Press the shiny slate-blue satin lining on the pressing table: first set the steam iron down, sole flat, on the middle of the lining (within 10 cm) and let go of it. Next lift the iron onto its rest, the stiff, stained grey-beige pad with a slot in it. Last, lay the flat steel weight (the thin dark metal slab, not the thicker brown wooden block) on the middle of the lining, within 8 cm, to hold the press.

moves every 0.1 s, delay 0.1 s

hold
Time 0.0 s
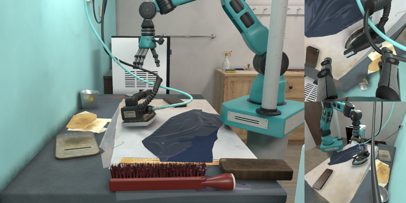C514 R496532551501600500430500429106t500436622i519564623m500565622r481562623

Rm500499500
Ri500506497
Rm500498501
hold
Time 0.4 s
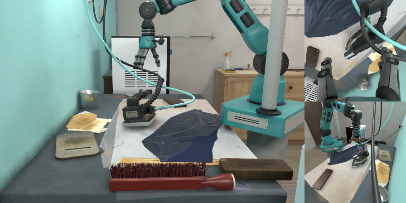C514 R496533551501600500430501428106t500436622i519563623m500564622r481562623

hold
Rm500499501
R500499500m500498501
R504500499
R508501499
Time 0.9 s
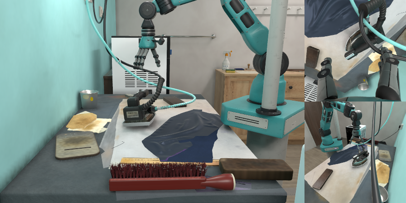C514 R496533551501600500430501428106t500436622i519562623m500564623r481562623

R511502498
R511502498
R510501498m500498501
R507500499
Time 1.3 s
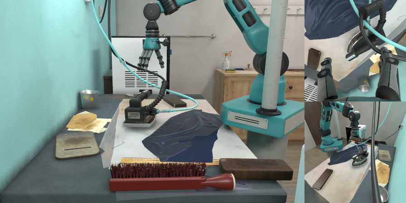C514 R501534550501600500430501428106t500436622i519562623m500563623r481562623

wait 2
Ri500509496m500497501
hold
Rt500497497m500501498r500500499
Rt500501500m500492503r500492503
Rt500502500m500491503r500491503
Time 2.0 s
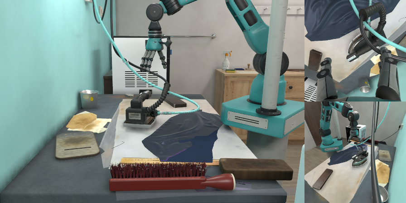C514 R503534550501600500430501428106t500435621i519562624m500563623r481561623

Rt500505502m500489504r500490503
Rm500491502r500494501
Rt500505501m500492502r500496500
Rt500504501m500492502r500496500
Rt500504501m500491502r500496500
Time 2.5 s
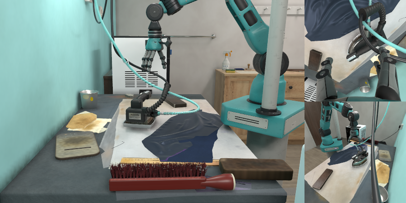C514 R503534550501600500430501428103t500442623i519559625m500560624r481549626

Rt500505501r500495500
Rr500495500
Rt500504500m500491502r500495499
Rt500504500m500491502r500495499
Rt500505500r500495499
Rt500503500i500512495r500499500
Rt500498500i500515493m500494501r500512499
Rt500492500i500517492m500499501r500525496
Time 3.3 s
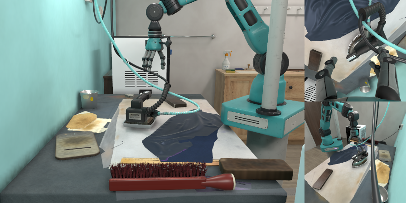C514 R503534550501600500430501428094t500449624i519558625m500558624r481543625

Rt500490499i500524486m500503499r500539486
Rt500490498i500523487m500504499r500530488
Rt500493498m500501500r500520489
Rr500511492
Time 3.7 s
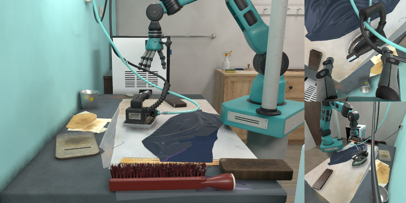C514 R503534550501600500430501428106t500439622i519566622m500567621r481579614

Ri500519488m500495502r500507495
Ri500521486m500494503
Rt500503500i500521485m500494503
Rt500507500i500518487m500494503
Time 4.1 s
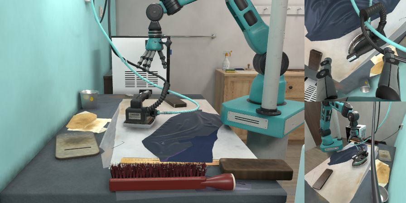C514 R503534550501600500430501428106t500437622i519570620m500569620r481586608

Rt500510500
Rt500511500
Rt500510500
Rt500508500
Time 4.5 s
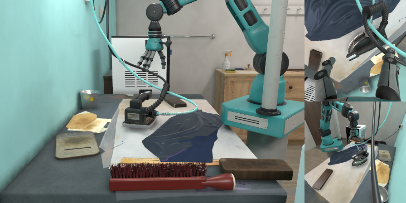C514 R503534550501600501431501428105t500448622i519573619m500568621r481586608

Rt500506500
Rt500505500
Rt500504500
Rt500504500
Rt500504500
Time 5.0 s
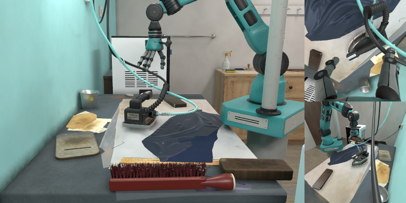C514 R503534550501600501431501428096t500457622i519573619m500568621r481586608

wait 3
Rt500501500
hold
hold
Rt500492500i500513490m500489504
Rt500500501i500511491m500477507r500497502
Rt500493499i500514489m500495502r500499500
Rt500499499m500498501r500501499
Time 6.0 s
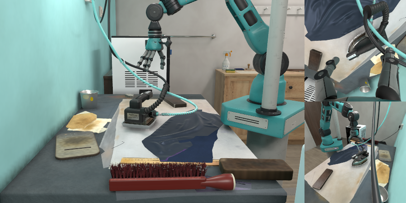C514 R503534550501600500430501428084t500455623i519579614m500554626r481584610

Rt500502499
Rt500504500
Rt500504500
Rt500504500
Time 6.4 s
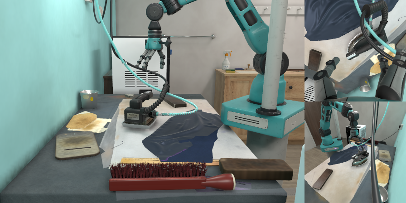C514 R502534550500600500430500429088t500456622i519586608m500559624r481587608

Rt500505500
hold
hold
Rt500502500
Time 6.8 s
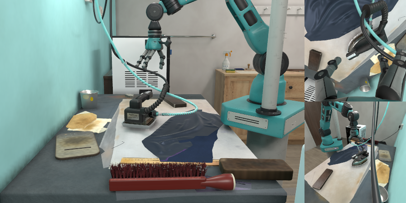C514 R502534550500600500430500429083t500461622i519586608m500559624r481587608

Rt500502500
hold
Rt500502500
Rt500502500
Rt500499500m500499500
Rt500501501i500497503m500484504r500497503
Rt500491500i500499500m500502499r500499501
Rt500495500m500502498
Rt500499499i500501499m500503496
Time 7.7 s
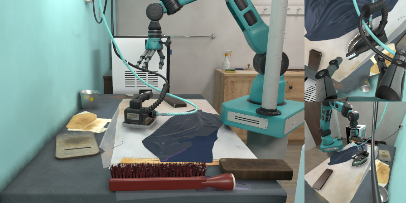C514 R502534550500600500430500429078t500460622i519585610m500552626r481586609

Rt500505499m500497497r500501499
Rt500506499m500493498
Rm500492499
Rm500490500
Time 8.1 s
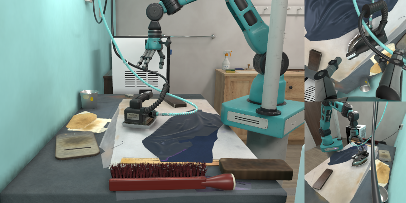C514 R502534550500600500430500429072t500462621i519585610m500549623r481584610

Rm500489500
Rt500496501i500501499m500493501
Rt500508500i500499501m500480498r500500499
Rt500496500i500501499m500499500r500502498
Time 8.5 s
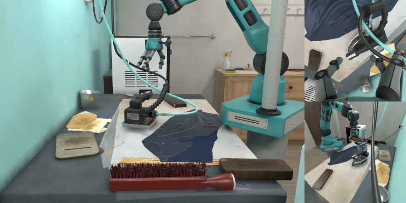C514 R502534550500600500430500429062t500462622i519585610m500538623r481584611

Rt500501500m500499500
Rt500499500i500502498
Rt500499500m500495500
Rt500508499i500500499m500482497r500502498
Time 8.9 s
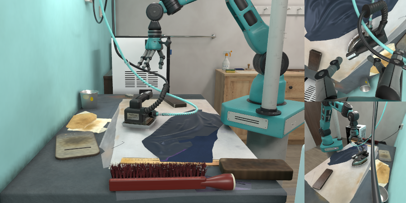C514 R502534550500600500430500429057t500462622i519584610m500534623r481583612

Rt500501500i500502498m500501500r500504497
Rt500501500i500503497
Ri500502498
Ri500502498r500505495
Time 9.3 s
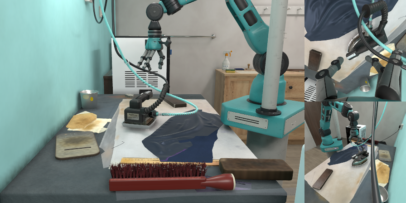C514 R502534550500600500430500429053t500465622i519583611m500533623r481584611

Rr500505495
R501498500i500502498r500506494
R501493503i500502498r500506493
R501488507500499500500i500502498r500506493
R500487512500496500500i500502498r500506493
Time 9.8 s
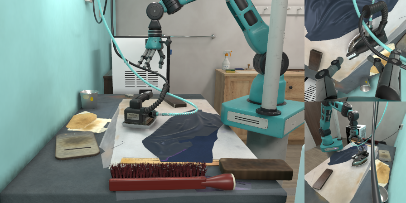C514 R503532551500600500430500429055t500464622i519581613m500534623r481586609

R499490516500492500500r500503497
R498495520500489500500r500501499
R497499521500487500500i500504497
R497501519500488500500r500500499
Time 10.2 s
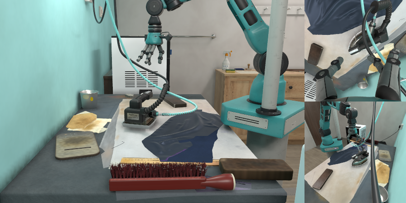C514 R502529558500600500440500420055t500464622i519580614m500534623r481587608

R498501514500490500500
R498500511500493500500i500503497r500501499
R499500507500495500500i500503497
R499500504i500503497r500503497
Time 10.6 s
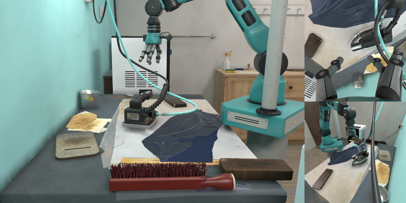C514 R501529564500600500451500413055t500464622i519583611m500534623r481584610

R500500501i500502498r500502498
Rr500502498
hold
Ri500502498
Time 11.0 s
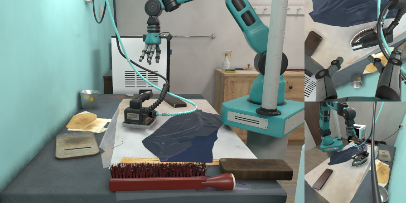C514 R501529565500600500452500412055t500464622i519582612m500534623r481585610

Rt500497501i500501499m500502500r500501499
Rt500489502i500497502m500510501r500494504
Rt500481502i500489507m500518502r500489508
Rt500478500i500484509m500521501r500484510
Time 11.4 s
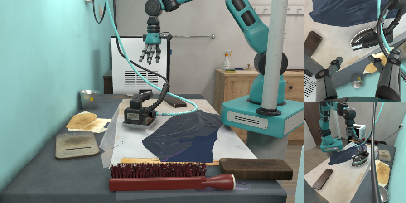C514 R501529565500600500452500412065t500459623i519578615m500539624r481581613

Rt500480498i500487506m500519499r500488507
Ri500494502m500512498r500494503
Ri500499499
Rt500496499i500502498m500503499
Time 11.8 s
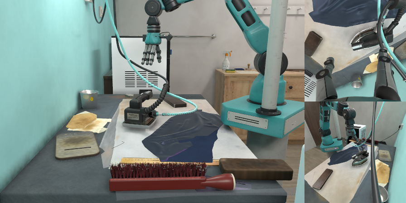C514 R501529565500600500452500412106t500439622i519560625m500561624r481563624

Rt500499500i500502498m500501500r500499499
R499501500500496501500t500504500i500499497m500496500r500496499
R497502499500491501500t500508500i500496497m500492500r500493498
R495504499499486501500t500511500i500493497m500490500r500491498
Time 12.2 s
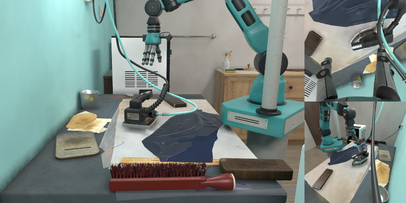C514 R501529565499600500456500410106t500439622i519557626m500560624r481558626

R494505498498481502500t500510499i500495497m500490499
R493505498497475503500t500509500i500494499m500490500r500494499
R492506497497471503500t500507499i500492499m500490499r500492499
R490507497497469503500t500506500i500490500m500489500r500490500
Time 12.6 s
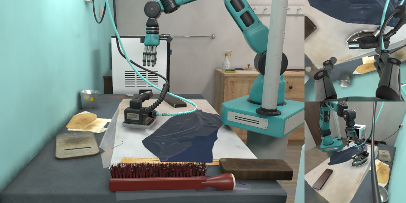C514 R498531564497600496486496401082t500450622i519549623m500547623r481549624

R490508497496469502500t500506500i500488500m500489500r500489500
R490508497496469502500t500507500i500490500m500495500r500490500
R490507497495469502500t500507500i500495500m500495500r500496500
R490507497495468501500t500508500i500496500r500496500
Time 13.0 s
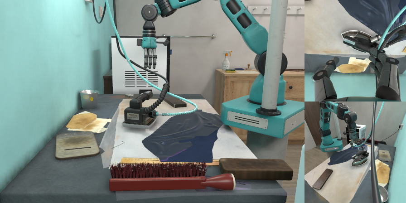C514 R494534562497599489532491406066t500456622i519537623m500537623r481538623

R489508498496468500500t500499500r500498500
R490509496496469500500i500499500m500499500r500500499
R490511495495469499500t500500499i500499500m500499500r500498500
R491516491495470498500t500505499r500499500
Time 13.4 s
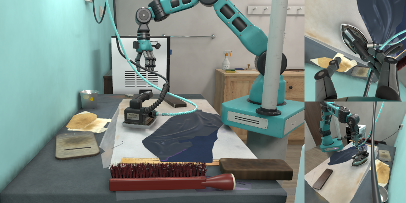C514 R490538561504598482572485432062t500458622i519535623m500535623r481536623

R493523486496471498500
R496525483497476499500t500508500i500496500m500496500r500496500
R498525483498483499500t500501500i500499500m500499500r500501500
R500521486499490499500t500501500m500501500
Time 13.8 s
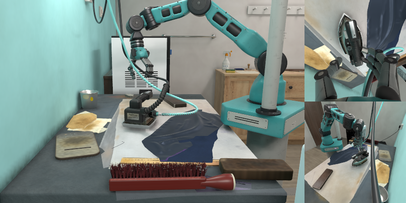C514 R487547555514597481592480466055t500464622i519534623m500533623r481531623

R500516489499494500500i500501500m500502500
R501509494500497500500m500501500r500505500
R501504498i500501500r500505500
Rr500506500
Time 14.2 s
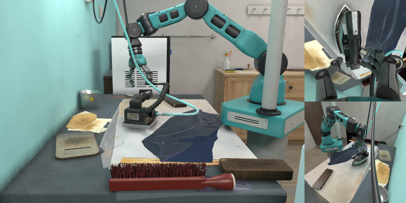C514 R487552551517597481594479474056t500464622i519534623m500534623r481532623

hold
Rr500505500
Rr500505500
hold
R500503498t500502500i500498500m500498500r500500501
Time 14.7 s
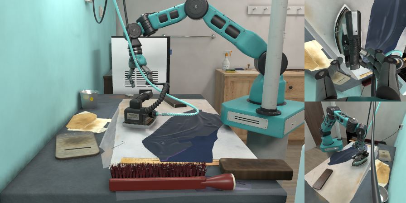C514 R487552551517597481594479474056t500464622i519534623m500534623r481535623

R500507496i500499500m500499500r500499500
R500513493t500508500i500496500m500496500r500496500
R500520489t500503500i500498500m500498500r500498500
R500524485501502501500t500506500i500497500m500497500r500498500
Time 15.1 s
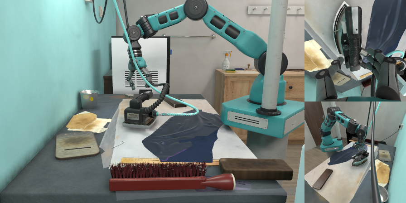C514 R487557549517597480594478474049t500468622i519532623m500532623r481531623

R500526484t500499500i500499500m500499500r500501500
R500525484t500499500
R501523487
R502519490r500501501
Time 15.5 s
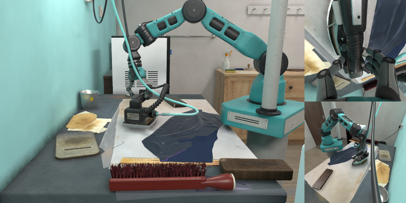C514 R487567542516597480594479473048t500468622i519531623m500531623r481532623

R502514494
R502509498r500499500
hold
hold
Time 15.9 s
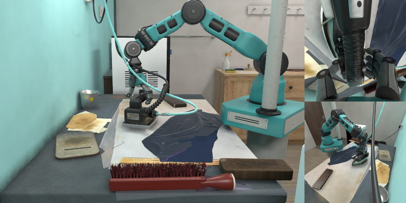C514 R488572541516597481594479473049t500468622i519531623m500531623r481532623

R500500500500500500500
hold
hold
hold
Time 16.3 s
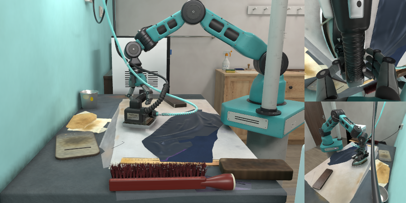C514 R488572541516597480594479473049t500468622i519531623m500531623r481531623

hold
Rt500502500i500498500m500497500r500498500
Rt500505500i500495500m500495500r500495500
Rm500495500
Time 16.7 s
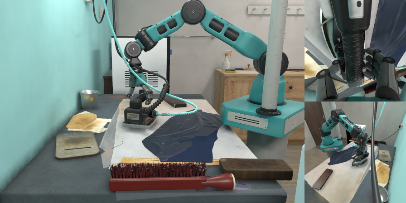C514 R488572541516597480594479473046t500469622i519530623m500529623r481530623

Rt500505500i500495500m500495500r500495500
Rt500505500i500495500m500495500r500495500
Rt500505500i500495500m500495500r500495500
Rt500505500i500495500m500495500r500495500
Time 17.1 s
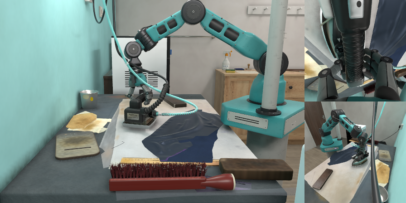C514 R488572541516597480594479473035t500474622i519524623m500524623r481524623

Rt500505500i500495500m500494500r500495500
Rt500505500i500495500m500494500r500495500
Rt500505500i500495500m500494500r500495500
Rt500505500i500495500m500494500r500495500
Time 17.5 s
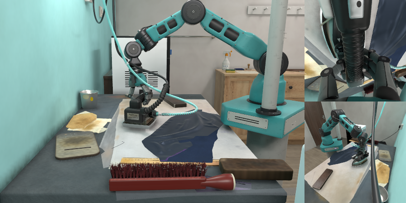C514 R488572541516597480594479473024t500479622i519518623m500518623r481519623

Rt500505500i500495500m500494500r500495500
Rt500499500i500495500m500494500r500495500
Rt500499500i500495500m500494500r500495500
Ri500495500m500494500r500495500
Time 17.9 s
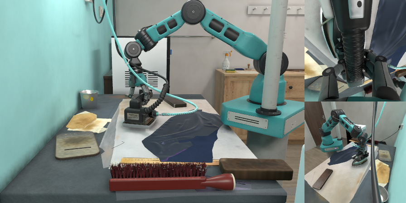C514 R488572541516597480594479473016t500480622i519513623m500511624r481513623

Ri500495500m500494500r500495500
Ri500495500m500496500r500499500
Ri500494500m500499499r500501500
Ri500494500
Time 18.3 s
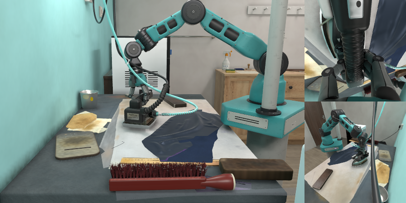C514 R488572541516597480594479473014t500480622i519508623m500508624r481512624

Rt500503499i500499499m500496498r500497499
Rt500512496i500495497m500491497r500492497
Rt500520492i500491495m500487495r500488496
Rt500523489i500489494m500485493r500487494
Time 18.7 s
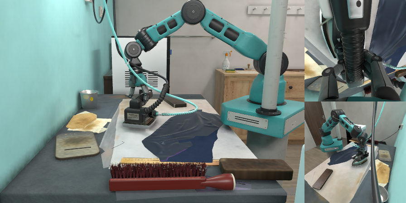C514 R488572541516597480594479473009t500483621i519505622m500506623r481510623

Rt500520491r500488495
Rt500519491i500491496m500487494r500488495
hold
Ri500493497
R499494500
R499489500
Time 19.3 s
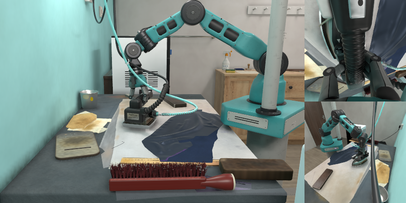C514 R488573541516597480594479473003t500486620i519502621m500504622r481507622

R500482500500501501500
R502472500500504501500
R505463501501508500500
R510468501501515500500
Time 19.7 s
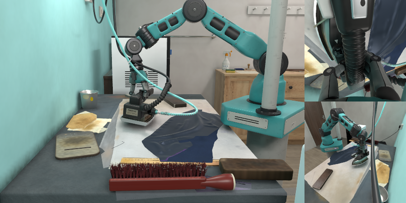C514 R489565541515597480592479467002t500487620i519502621m500504623r481507623

R515479500500521500500
R518489499500524500500
R519492499500526500500
R520494499500527500500
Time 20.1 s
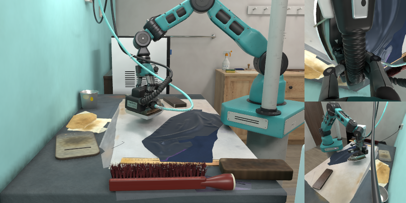C514 R496561540507597476575479438002t500487620i519502621m500504623r481507623

R520494499500527500500
R520493499500527500500
R520493499500526500500
R520493499500526500500
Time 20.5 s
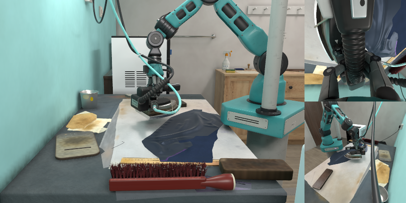C514 R504561539497597475545479413002t500487620i519502621m500504623r481507623

R520493499500527500500
R520493499500527500500
R520493498500527500500
R520493498500526500500
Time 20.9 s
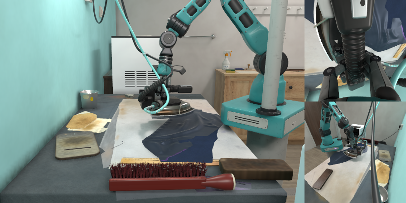C514 R513561538488597478507479402002t500487620i519502621m500504623r481507623

R520493498500526500500
R521493499500527500500
R520493498500527500500
R520493498500526500500
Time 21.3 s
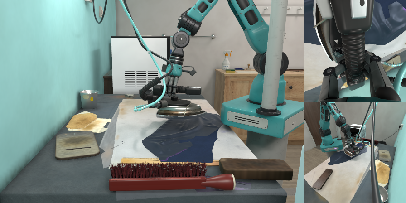C514 R521560537480597485469479407002t500487620i519502621m500504623r481507623

R519494498500525500500
R518495498500524499500
R515498498500521499500
R513505499500518500500
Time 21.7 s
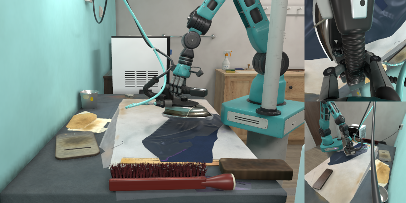C514 R528561536477597492439479424002t500487620i519502621m500504623r481507623

R511512500500514500500
R507516500
R504517500500502500500
R504513502
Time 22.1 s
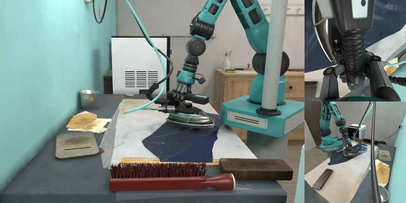C514 R531570536476597495429479432002t500487620i519502621m500504623r481507623

R505508503
R506504503
R505502502
R503500501
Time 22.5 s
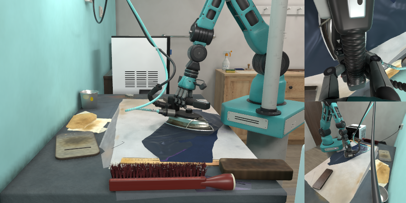C514 R532573537475597495429479432000t500489618i519501620m500502622r481505622

R502499500
Rt500514494i500493497m500489495r500491496
hold
hold
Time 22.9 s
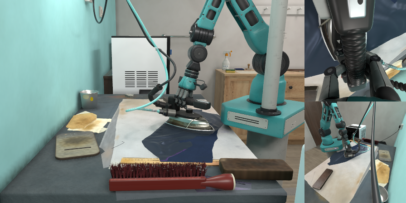C514 R533574537476597495429479432000t500490618i519500620m500502622r481505622

R500502500t500510496i500495498m500492497r500494498
R500501500t500503499i500499500m500498500r500498500
R501497500t500499500i500501500m500501500r500502500
R501494500t500498500i500502501
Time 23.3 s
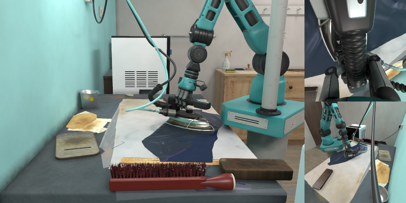C514 R533574537476597495429479432000t500490619i519500620m500503623r481504622

R500494500t500498500i500502500m500501499r500502500
R500494500i500502500r500501500
R500493501t500498499i500503499m500503499r500503499
R500493501t500492501i500511501m500510500r500510500
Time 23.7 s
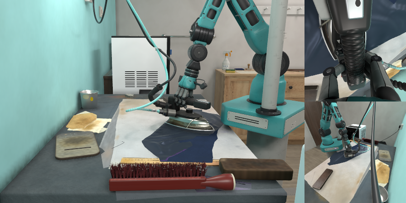C514 R533572537476597495429479432007t500485620i519504621m500506623r481509623

R500492500t500486501i500516501m500515500r500513500
R501491500t500481500i500523500m500520499r500516499
R501490500t500478500i500527499m500524498r500519499
R500488500t500482500i500518501m500517500r500514500
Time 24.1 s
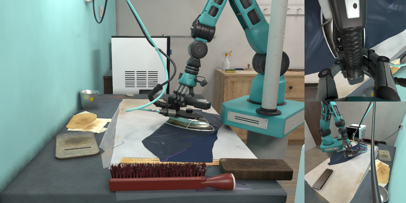C514 R533569537475597495429479432042t500469621i519525622m500525622r481525622

R500485500496499497500t500490501r500510501
R501483501491497494500t500498501i500502501m500503501r500504501
R502485502485495490500t500502501
R501488501481494488500t500504500
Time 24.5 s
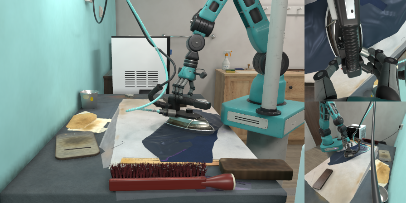C514 R534562537484597482430476432060t500460622i519535623m500535623r481535623

R501491502481494487500
R501493502483494488500t500503500
R501494501485495490500
R501496501488496492500
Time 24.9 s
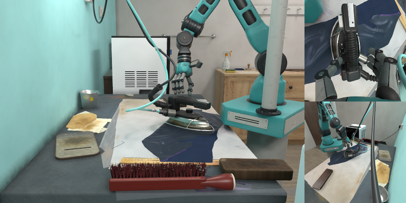C514 R534558537502591458431471433057t500463622i519535623m500535623r481535623

R501497501491497494500
R500498501494498495500
R500499500497499497500
hold
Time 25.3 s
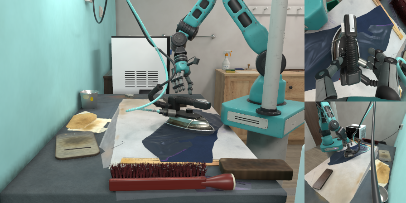C514 R535557538510586449431469434057t500464622i519535623m500535623r481535623

hold
R500500500
Rt500502500i500498500m500498500r500498500
R499504500502499499500t500501500i500499500m500499500r500499500
R498509501503499498500t500506500i500497500m500497500r500497500
R496517501505499497500t500501500i500499500m500499500r500499500
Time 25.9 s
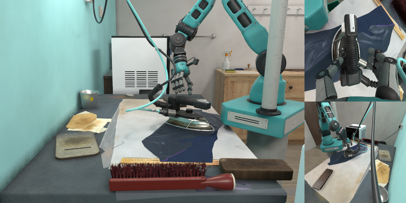C514 R534559538512587451432472433054t500465622i519534623m500534623r481534623

R496523500505498497500t500502500i500499500m500499500r500499500
R497524499503498498500t500508499i500495500m500495500r500495500
R498521499501500499500t500501500i500499500m500499500r500499500
R498516499t500506499i500497500m500497500r500497500
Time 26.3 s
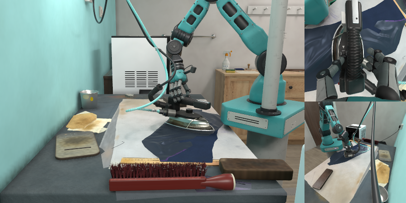C514 R533569538516588456432477430046t500470622i519531623m500531623r481531623

R499511499t500498500i500501500m500501500r500501500
hold
hold
hold
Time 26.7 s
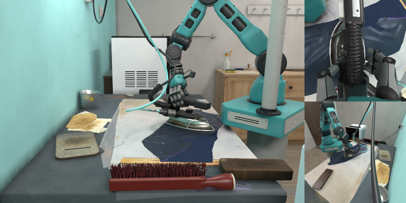C514 R533572537516588456432477430048t500468621i519531623m500531623r481531623

R500500500
Rt500502500i500498500m500498500r500498500
Rt500505500i500495500m500495500r500495500
hold
Rt500505500i500495500m500495500r500495500
Rt500505500i500495500m500495500r500495500
Rt500505500i500495500r500495500
Rt500505500i500495500m500496500r500495500
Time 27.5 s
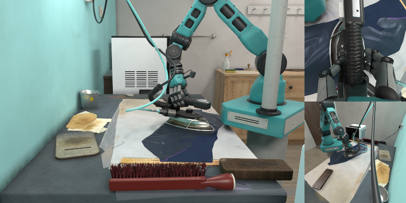C514 R533572537516588456432477430037t500474622i519525623m500525623r481525623

Rt500505500i500495500m500496500r500495500
Rt500505500i500495500m500496500r500495500
Rt500505500i500495500m500496500r500495500
Rt500505500i500495500m500496500r500495500
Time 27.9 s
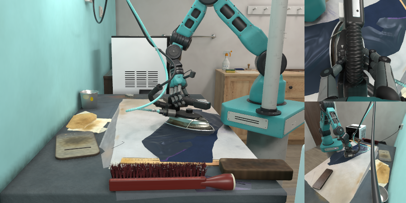C514 R533572537516588456432477430027t500479622i519520623m500521623r481519623

Rt500505500i500499500m500496500r500495500
Rt500499500i500501500m500496500r500495500
Rt500499500m500496500r500494500
Rm500496501r500494500
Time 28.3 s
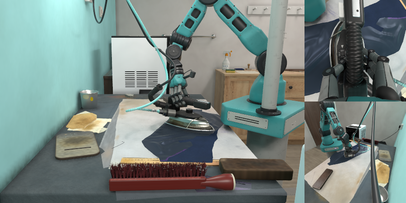C514 R533572537516588456432477431021t500481622i519520624m500517623r481514623

Rm500496501r500494500
Rm500495500r500494500
Rm500494500r500494500
Rm500494500r500494500
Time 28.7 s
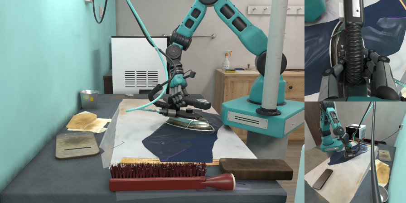C514 R533572537516588456432477430017t500480622i519520623m500512624r481508624

Rt500501500i500499500m500499500r500499500
Rt500508498i500495499m500496498r500497498
Rt500513496i500493498m500494497r500495497
Rt500517493i500491497m500491496r500493496
Ri500491497
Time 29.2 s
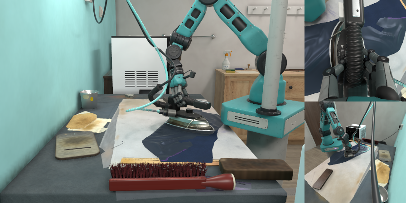C514 R533572537516588456432477430010t500484621i519518623m500509623r481501621

Rt500515494i500489497m500490496r500495498
Rt500515494m500490496r500496499
hold
Rt500516493i500489496
hold
Rt500517493
R500497501t500517492i500489496m500490496
Rr500496499
Rt500519491i500488495m500489495r500495498
Rt500520490i500487495
hold
R500494501
R500489501
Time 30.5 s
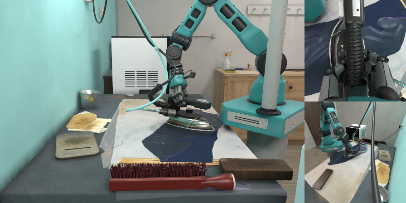C514 R533572537516588456432477430008t500485621i519517623m500508623r481500621

R498481500i500488496r500492496
R496473498500501500500
R488471495500505500500
R477469492500511500500
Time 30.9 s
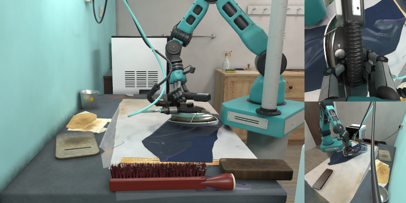C514 R531564536515588456430478432007t500486620i519515623m500507623r481500621

R468476488500515500500
R464486484499517501500
R462493483499518501500
R462494483500518500500
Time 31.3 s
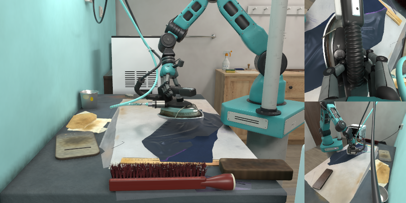C514 R516559529504588453416478451007t500486620i519515623m500507623r481500621

R462494482500519500500
R462494482500519501500
R462494483500518501500
R461493483500518501500
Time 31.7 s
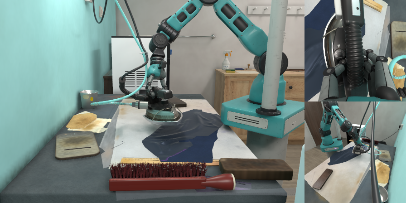C514 R499559521491589454406478475007t500486620i519515623m500507623r481500621

R462493482499518501500
R461493482499519501500
R461493482500519500500
R462492482500519500500
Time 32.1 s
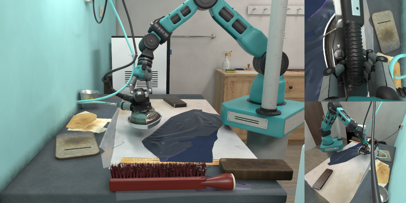C514 R482559513479588458402478502007t500486620i519515623m500507623r481500621

R463493482500518501500
R462493483500518501500
R462492483500518501500
R462492482500519501500
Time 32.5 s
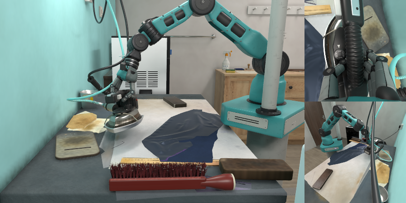C514 R465559506469589465406478527007t500486620i519515623m500507623r481500621

R462492481500519501500
R463492482500518501500
R465493483500517501500
R467494485500516501500
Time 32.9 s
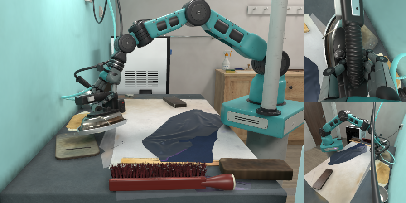C514 R449559498461589475417478551007t500486620i519515623m500507623r481500621

R471498487500513501500
R476505489500511501500
R485511492500507501500
R494514496500503501500
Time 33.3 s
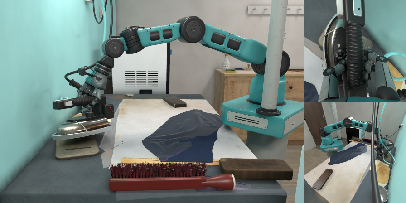C514 R439565493458589482426478564007t500485620i519515623m500507623r481499621

R499512498
R503510496
R504506496
R504506497
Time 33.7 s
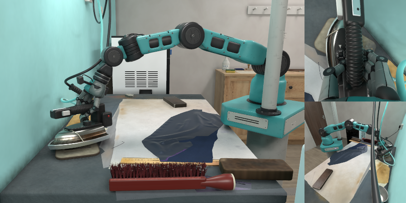C514 R439570491456588482427477564005t500486620i519515623m500505622r481498620

R503505500m500492496r500496498
R503503501499500499500
hold
hold
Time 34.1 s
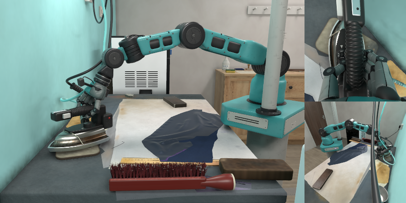C514 R439571490457588482427477564003t500487620i519514622m500505622r481498619

hold
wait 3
R501498502t500515493i500491497m500495498r500496499
R499501501t500506498i500496499m500498499r500498500
R499499501t500499500i500501500m500501500r500500499
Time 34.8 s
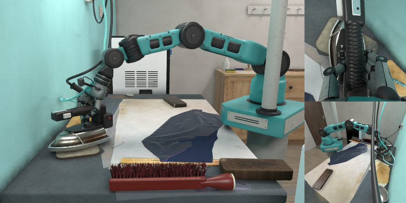C514 R439571490457588482427477564003t500487620i519514623m500505622r481499620

R501497501r500500499
R501495500i500501500m500501500r500501500
R501495500t500501499i500501499
R500494500t500500499i500502499m500501499r500503500
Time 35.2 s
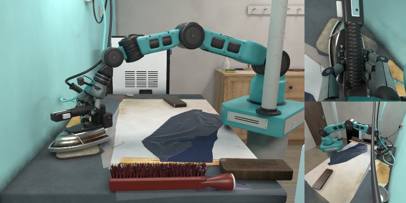C514 R439570490457588482427478564011t500483621i519517623m500508623r481500620

R500493500t500496500i500505500m500506499r500509501
R501492500t500490500i500510500m500514499r500516501
R501491500t500486500i500513500m500518499r500529501
R503489500t500482499i500513500m500522498r500527500
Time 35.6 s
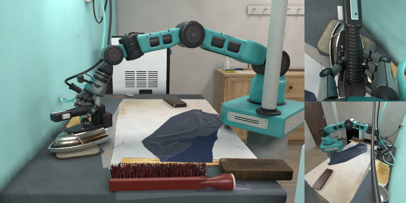C514 R439567490456588482427477565033t500473621i519525623m500520622r481515622

R504487500t500480499i500512500m500517500r500526500
R506481500t500486500i500511500m500512501r500515501
R509476500t500490500i500511500m500509501r500510501
R518472503501503498500t500492501i500512500m500509501r500508501
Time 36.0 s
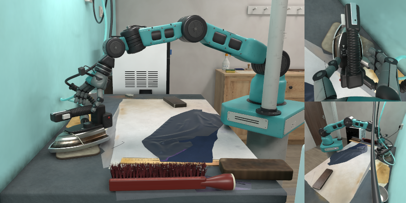C514 R442558490457588482427478565067t500456621i519539623m500538623r481539623

R527473506501507495500t500491501i500512500m500511500r500511500
R538476510501512492500t500488501i500512500m500514500r500515500
R546482515501515489500t500490500i500510500m500513499r500516499
R548486518500516488500t500492500i500509500m500510500r500509500
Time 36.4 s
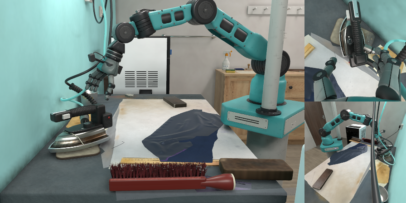C514 R457548495464593489436484575092t500445622i519553623m500552623r481554623

R547489522500517488500t500494500i500505500r500503500
R544492529500518490500t500496500i500502500m500502500
R540496535499520492500t500500499i500499500
R535500541499520493500t500501500i500499500
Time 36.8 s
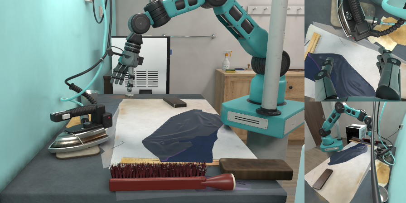C514 R477545506475597496457493590101t500441622i519557623m500557623r481557623

R530503544499519494500
R526506547499519496500
R523507548499519497500
R521508549499519497500
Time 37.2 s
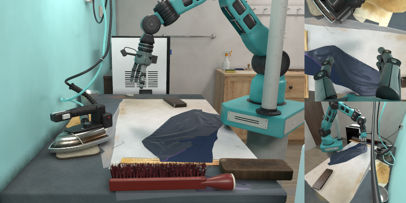C514 R489547526481598500484497599100t500441622i519557623m500557623r481557623

R519509550500519498500
R518511551500518498500
R517511550500518498500
R517511550500518499500
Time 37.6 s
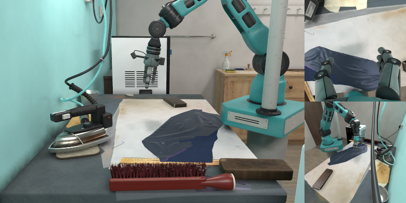C514 R497551548484599504512498599100t500441622i519557623m500557623r481557623

R517510550500518499500
R517510551499518499500
R517510551499518499500
R517510550500518499500
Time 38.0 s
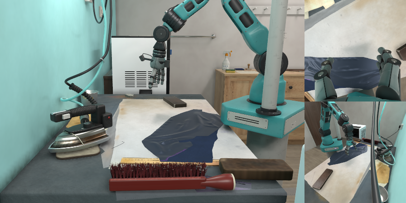C514 R505556570487599507538499592100t500441622i519557623m500557623r481557623

R517510551500518499500
R516511550499518499500
R517511551499518499500
R517510551500518500500
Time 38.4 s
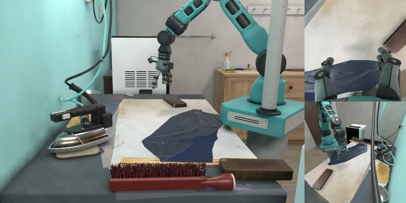C514 R512560592490599508562499579100t500441622i519557623m500557623r481557623

R517510551500518500500
R517511551499518499500
R517511551499518499500
R517512550499518500500
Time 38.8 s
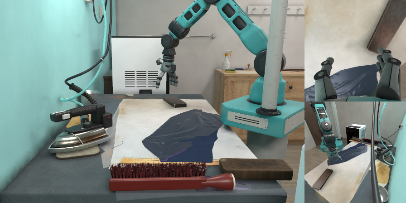C514 R520565614494599509581500559100t500441622i519557623m500557623r481557623

R517513549500517500500
R516514548500516500500
R515515545500515500500
R513515538500513500500
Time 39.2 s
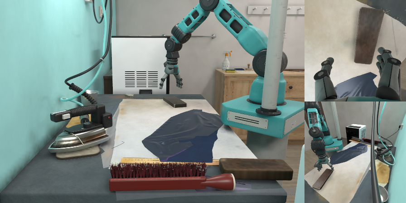C514 R527571635496599510593500538100t500441622i519557623m500557623r481557623

R510513530500510500500
R507510521500507500500
R504507514500504500500
R502504506
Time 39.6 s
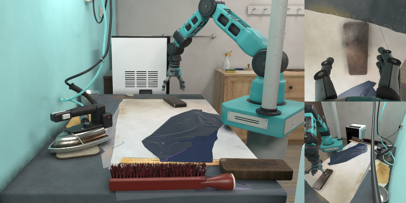C514 R531576644497599510596500527100t500441622i519557623m500557623r481557623

hold
R500500500
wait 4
R500501500
hold
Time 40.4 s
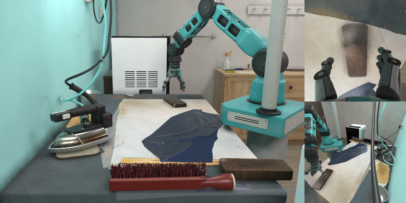C514 R531576645497599510596500527100t500441622i519557623m500557623r481557623

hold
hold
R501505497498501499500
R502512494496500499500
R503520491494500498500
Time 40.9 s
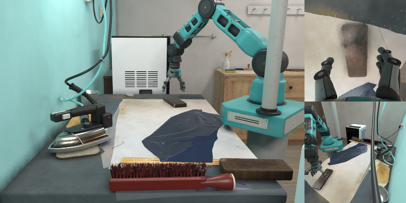C514 R531578644498600508596500526100t500441622i519557623m500557623r481557623

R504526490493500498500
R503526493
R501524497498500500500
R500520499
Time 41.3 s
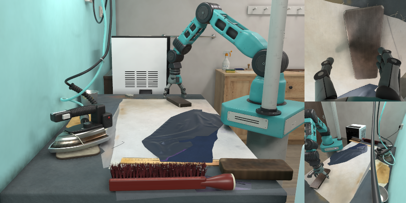C514 R533588641500600501596500527100t500441622i519557623m500557623r481557623

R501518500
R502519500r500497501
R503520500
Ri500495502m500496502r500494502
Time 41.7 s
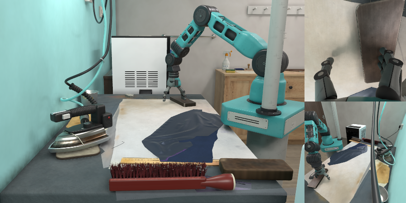C514 R532590641504600502597496526104t500441622i519560622m500560622r481561622

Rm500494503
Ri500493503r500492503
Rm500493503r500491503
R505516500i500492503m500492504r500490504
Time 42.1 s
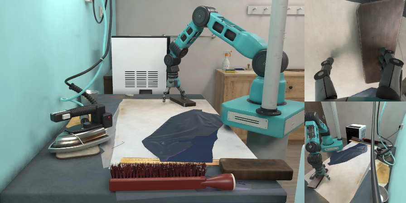C514 R532590640505600503596494526104t500441622i519560622m500561622r481561621

R505511500i500491503m500491504r500489504
R504504500i500491503r500489504
R504494501m500491503r500489503
R504483502498499506500i500493502
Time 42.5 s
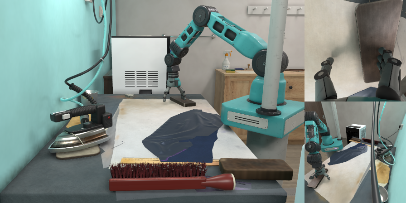C514 R532589641504600502596496526100t500441622i519556624m500557624r481556624

R510477509501498505500i500498501m500497501r500496501
R518479516504496504500i500503499m500503499r500504499
R520486517505495503500i500505498m500505498r500507498
R518492515505496502500m500505498
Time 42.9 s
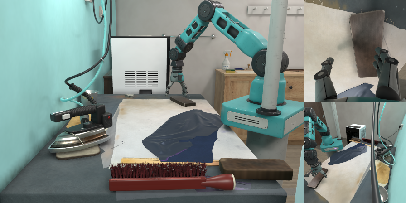C514 R538581645499600505595500531096t500441622i519553625m500553625r481551625

R513495512504497501500i500503499
R509497508503498501500
R505498504
hold
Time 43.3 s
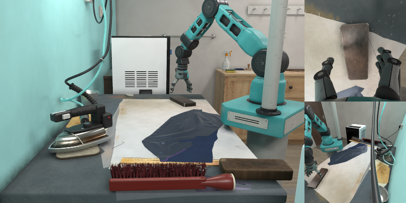C514 R543579649496599510594500535100t500442622i519557623m500556623r481556623

R500500500
hold
R500501499
R501504497498500499500
R502509493496500498500
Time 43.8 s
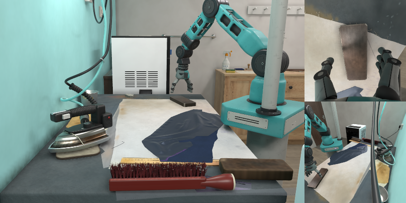C514 R543580649497600509594500534100t500441622i519557623m500557623r481556623

R503515490494500498500
R504519489493500498500
R503522492495500498500
R501522496
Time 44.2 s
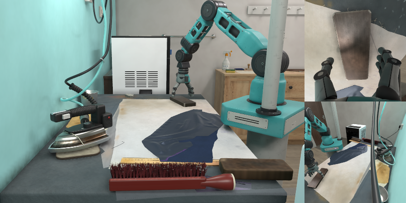C514 R545588645500600500594500534100t500441622i519557623m500557623r481556623

R500519499
R500514500
R500510500
R500506500
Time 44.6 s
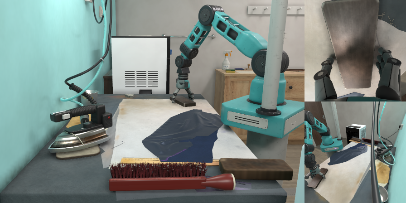C514 R545594645500600500594500534101t500441622i519557623m500557623r481557623

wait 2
Rt500504500i500496500m500497500r500496500
Rt500505500i500495500m500495500r500495500
hold
Rt500506500i500494500m500494500r500494500
Ri500493501m500493501r500493501
Rm500493501r500493501
Rt500505501i500493501m500493501r500493501
Rt500505501m500493501r500493501
Rt500505501r500493501
Rt500506501i500493501m500493501r500493501
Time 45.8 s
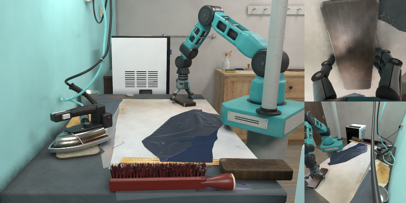C514 R545594645501600501594499534089t500446621i519550623m500550623r481550623

Rr500493501
Rt500506501
Ri500494501m500494501r500493501
Rt500506500i500494500
Rm500494500
Rt500506500i500494500
Ri500494500m500494500
Rt500505501i500494501m500494501
Rt500505501i500493501m500493501
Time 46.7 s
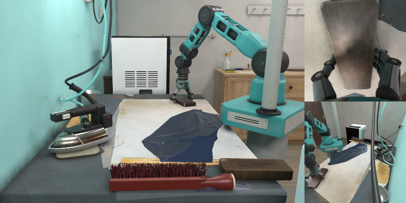C514 R545594645501600501594499534079t500451621i519543623m500544623r481547623

Rt500505501
Rt500506500r500494500
Ri500499500
Rt500506500
Rt500500501r500494500
hold
Rr500499500
Rt500502500m500499500r500498500
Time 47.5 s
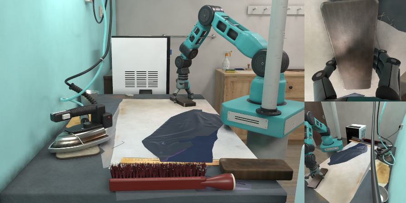C514 R545594645501600501594499534076t500453622i519543623m500544623r481543623

Rt500512501i500494501m500494501r500494501
Rt500522499i500489500m500489500r500488500
Rt500528497i500484500m500484500r500484500
Rr500484500
Rt500527497i500484500m500485500r500483500
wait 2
R500503499499507501500
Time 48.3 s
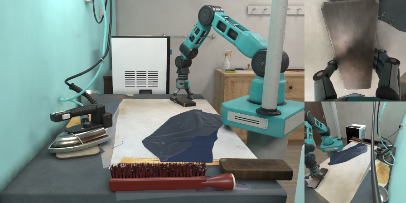C514 R545594645501600501594499534072t500456622i519542623m500542623r481542623

R500502499499515501500
R500502499499518501500
R500502499499517501500i500487500r500480499
R501502499499507501500
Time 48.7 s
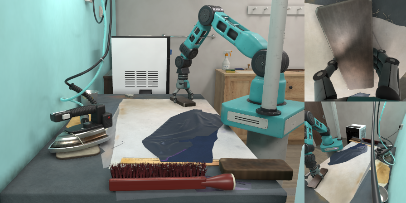C514 R545594645500600500598500518072t500456622i519540623m500542623r481544623

R502502499499495501500
R506504501499494502500
R510506501499498504500r500483500
R510506502499499505500
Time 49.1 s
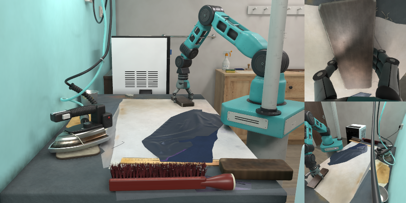C514 R545594645499600500598501521071t500454622i519539623m500540623r481541623

R508505502498499506500
R507504501497500510500
R508502502496500515500
R510500502495500521500
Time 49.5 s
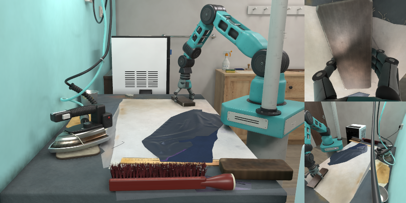C514 R547593645492600499597508521071t500452622i519537623m500538623r481539622

R511499502494500527500
R512498502493500529500
R512498503493500530500
R512497502493500530500
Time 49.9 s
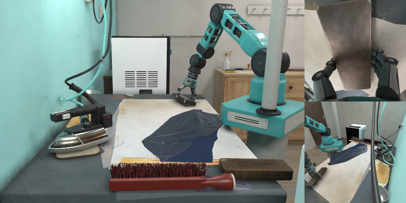C514 R549590646460591491589541519071t500451621i519536623m500537623r481538622

R512497502493500530500
R512497502493500530500
R511497502493500529500
R512497502494500529500i500489499r500488500
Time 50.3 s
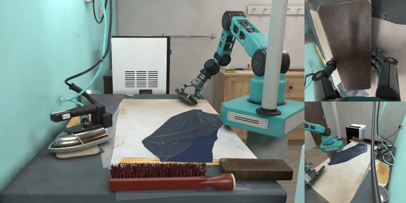C514 R552587646428568484566573514071t500452621i519537623m500538623r481538623

R512498502494500528500
R512499503494500528500
R512500503495501527500t500529497i500487499m500487499
R509499502497501518500m500488499
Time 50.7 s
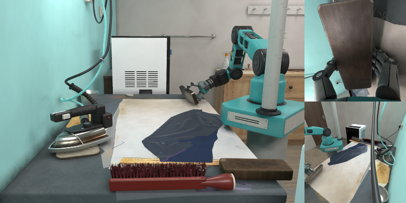C514 R556585647409535479535594507071t500454622i519539624m500540624r481541624

R504496500499500509500t500529497i500488499
R502490499
R502484498500499503500t500527497i500485498m500485498
R501478491500497502500t500523497i500481499m500481499
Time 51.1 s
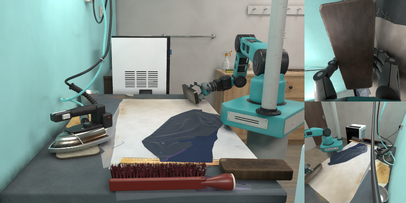C514 R558583647406526479525597505071t500460622i519545623m500546623r481547623

R498475483500495502500t500522497i500480500m500480500
R496477473500492502500
R495483466500490501500
R494489459501488501500
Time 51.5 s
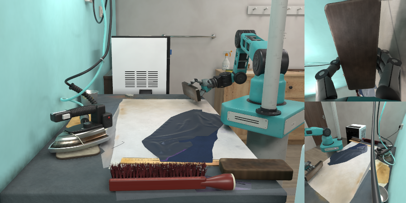C514 R556576638408524471523597507071t500463622i519549623m500550622r481551622

R494493455500486501500
R493495451500485501500
R492495448500484500500
R492495447500484500500
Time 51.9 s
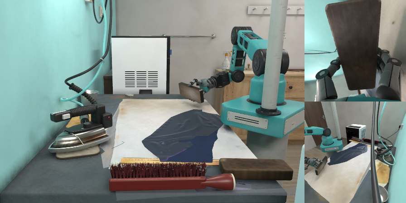C514 R553575618415524453521597512071t500464622i519549623m500550622r481551622

R492495447500484500500
R492495447500484500500
R492495447500483500500
R492495448500484500500
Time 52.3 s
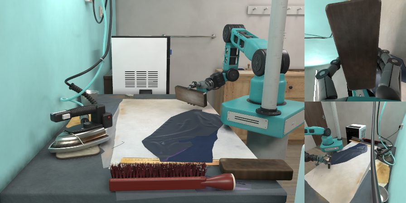C514 R549575594429525434518597517071t500464622i519549623m500550622r481551622

R492495447499484501500
R492495447499484501500
R491496448500484500500
R492495450500485500500
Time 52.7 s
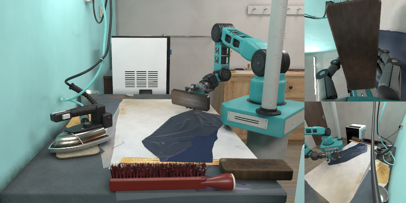C514 R546575571446524419513597520071t500464622i519549623m500550622r481551622

R492496452500486500500
R493498457500487500500
R494502463500489500500
R496508473500492500500
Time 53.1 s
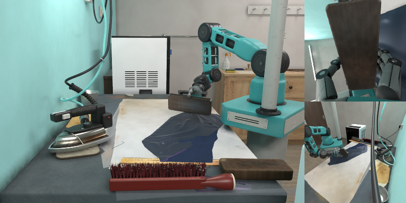C514 R542575551464524410509597523071t500464622i519549623m500550622r481551622

R497513481500494500500
R498514491
R499514498
R500510501
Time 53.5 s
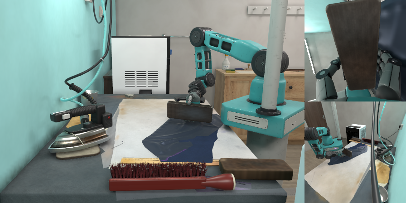C514 R541583544471524408507597523071t500464622i519549623m500550622r481551622

R500508500502500500500
R499508497510500497500
R498508494518500494500
R498507494522500494500
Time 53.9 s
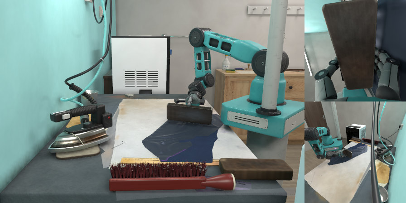C514 R541584543472536411511593534071t500458623i519543624m500544624r481544624

R498507494524500494500
R498507494525500493500
R498508493525500493500t500529495m500486499r500484499
R498508493525500493500
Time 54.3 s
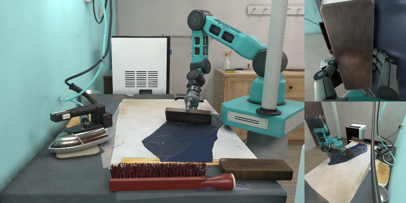C514 R540587540478568430521573565071t500454622i519539624m500540623r481541623

R498508493525500493500t500531495i500486498m500486499r500484499
R498509493525500493500
R498509493524500493500
R498509493523501493500
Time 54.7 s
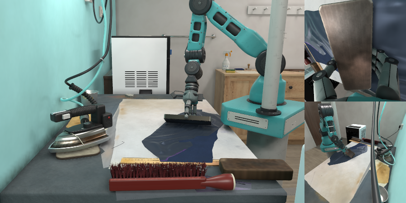C514 R539590537488591460527541587071t500453622i519538623m500539623r481539622

R498509494522501493500
R499507496518500495500
R499505497513500496500
R499503497509501497500
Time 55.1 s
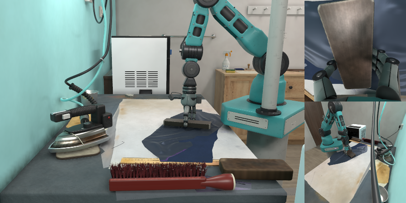C514 R538593534498600492530509595071t500454621i519539622m500540623r481541622

R498501496506501499500
R498500497502500500500
hold
hold
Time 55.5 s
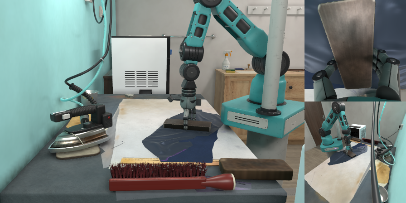C514 R538593533501600500530500595071t500455621i519540622m500541623r481542623

R499505501t500530496
R499504501t500519502i500493502m500493502r500491502
R499502501t500500504i500504503m500508503r500507503
R499501501t500486501i500518501m500515501r500514501
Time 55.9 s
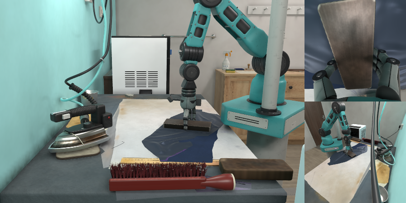C514 R538593533500600500530500595073t500454622i519542624m500543624r481543624

R499500502t500483499i500517500m500515500r500514500
R499499502t500484497i500517498m500517497r500517497
R500494501t500492498i500510498m500510498r500510498
R500489501t500496499i500504499m500505499r500505499
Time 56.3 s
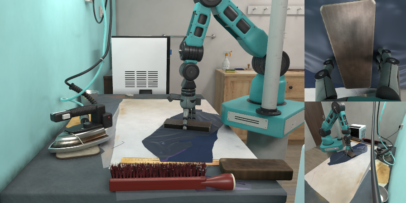C514 R538592533500600500530500595106t500439622i519560623m500560623r481561623

R499481501m500501500
R499473500i500499500r500499500
R497463501m500499500
R494457502
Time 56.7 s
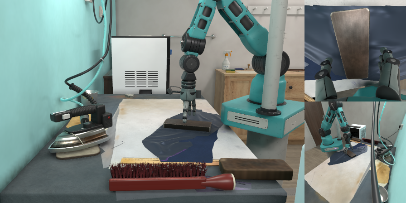C514 R537581533500600499530501595106t500438622i519561623m500561623r481561623

R493457502
R494463502
R495473501
R497482501
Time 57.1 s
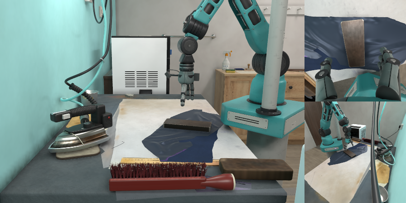C514 R535565534500600499530501595106t500438622i519561623m500561623r481561623

R498491500
R499497500
hold
hold
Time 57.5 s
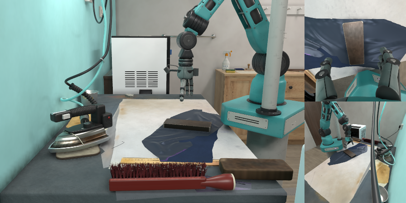C514 R534562534500600499530501595106t500438622i519561623m500561623r481561623

hold
hold
hold
hold
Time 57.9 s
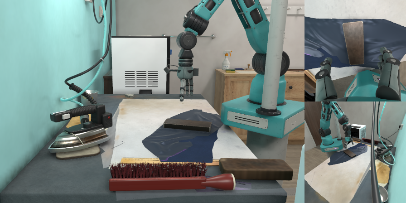C514 R534562534500600499530501595106t500438622i519561623m500561623r481561623

hold
hold
hold
hold
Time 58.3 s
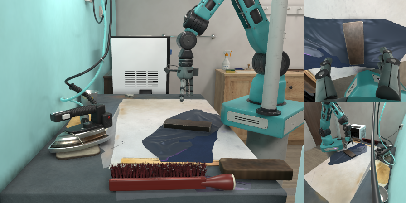C514 R534562534500600499530501595106t500438622i519561623m500561623r481561623

done
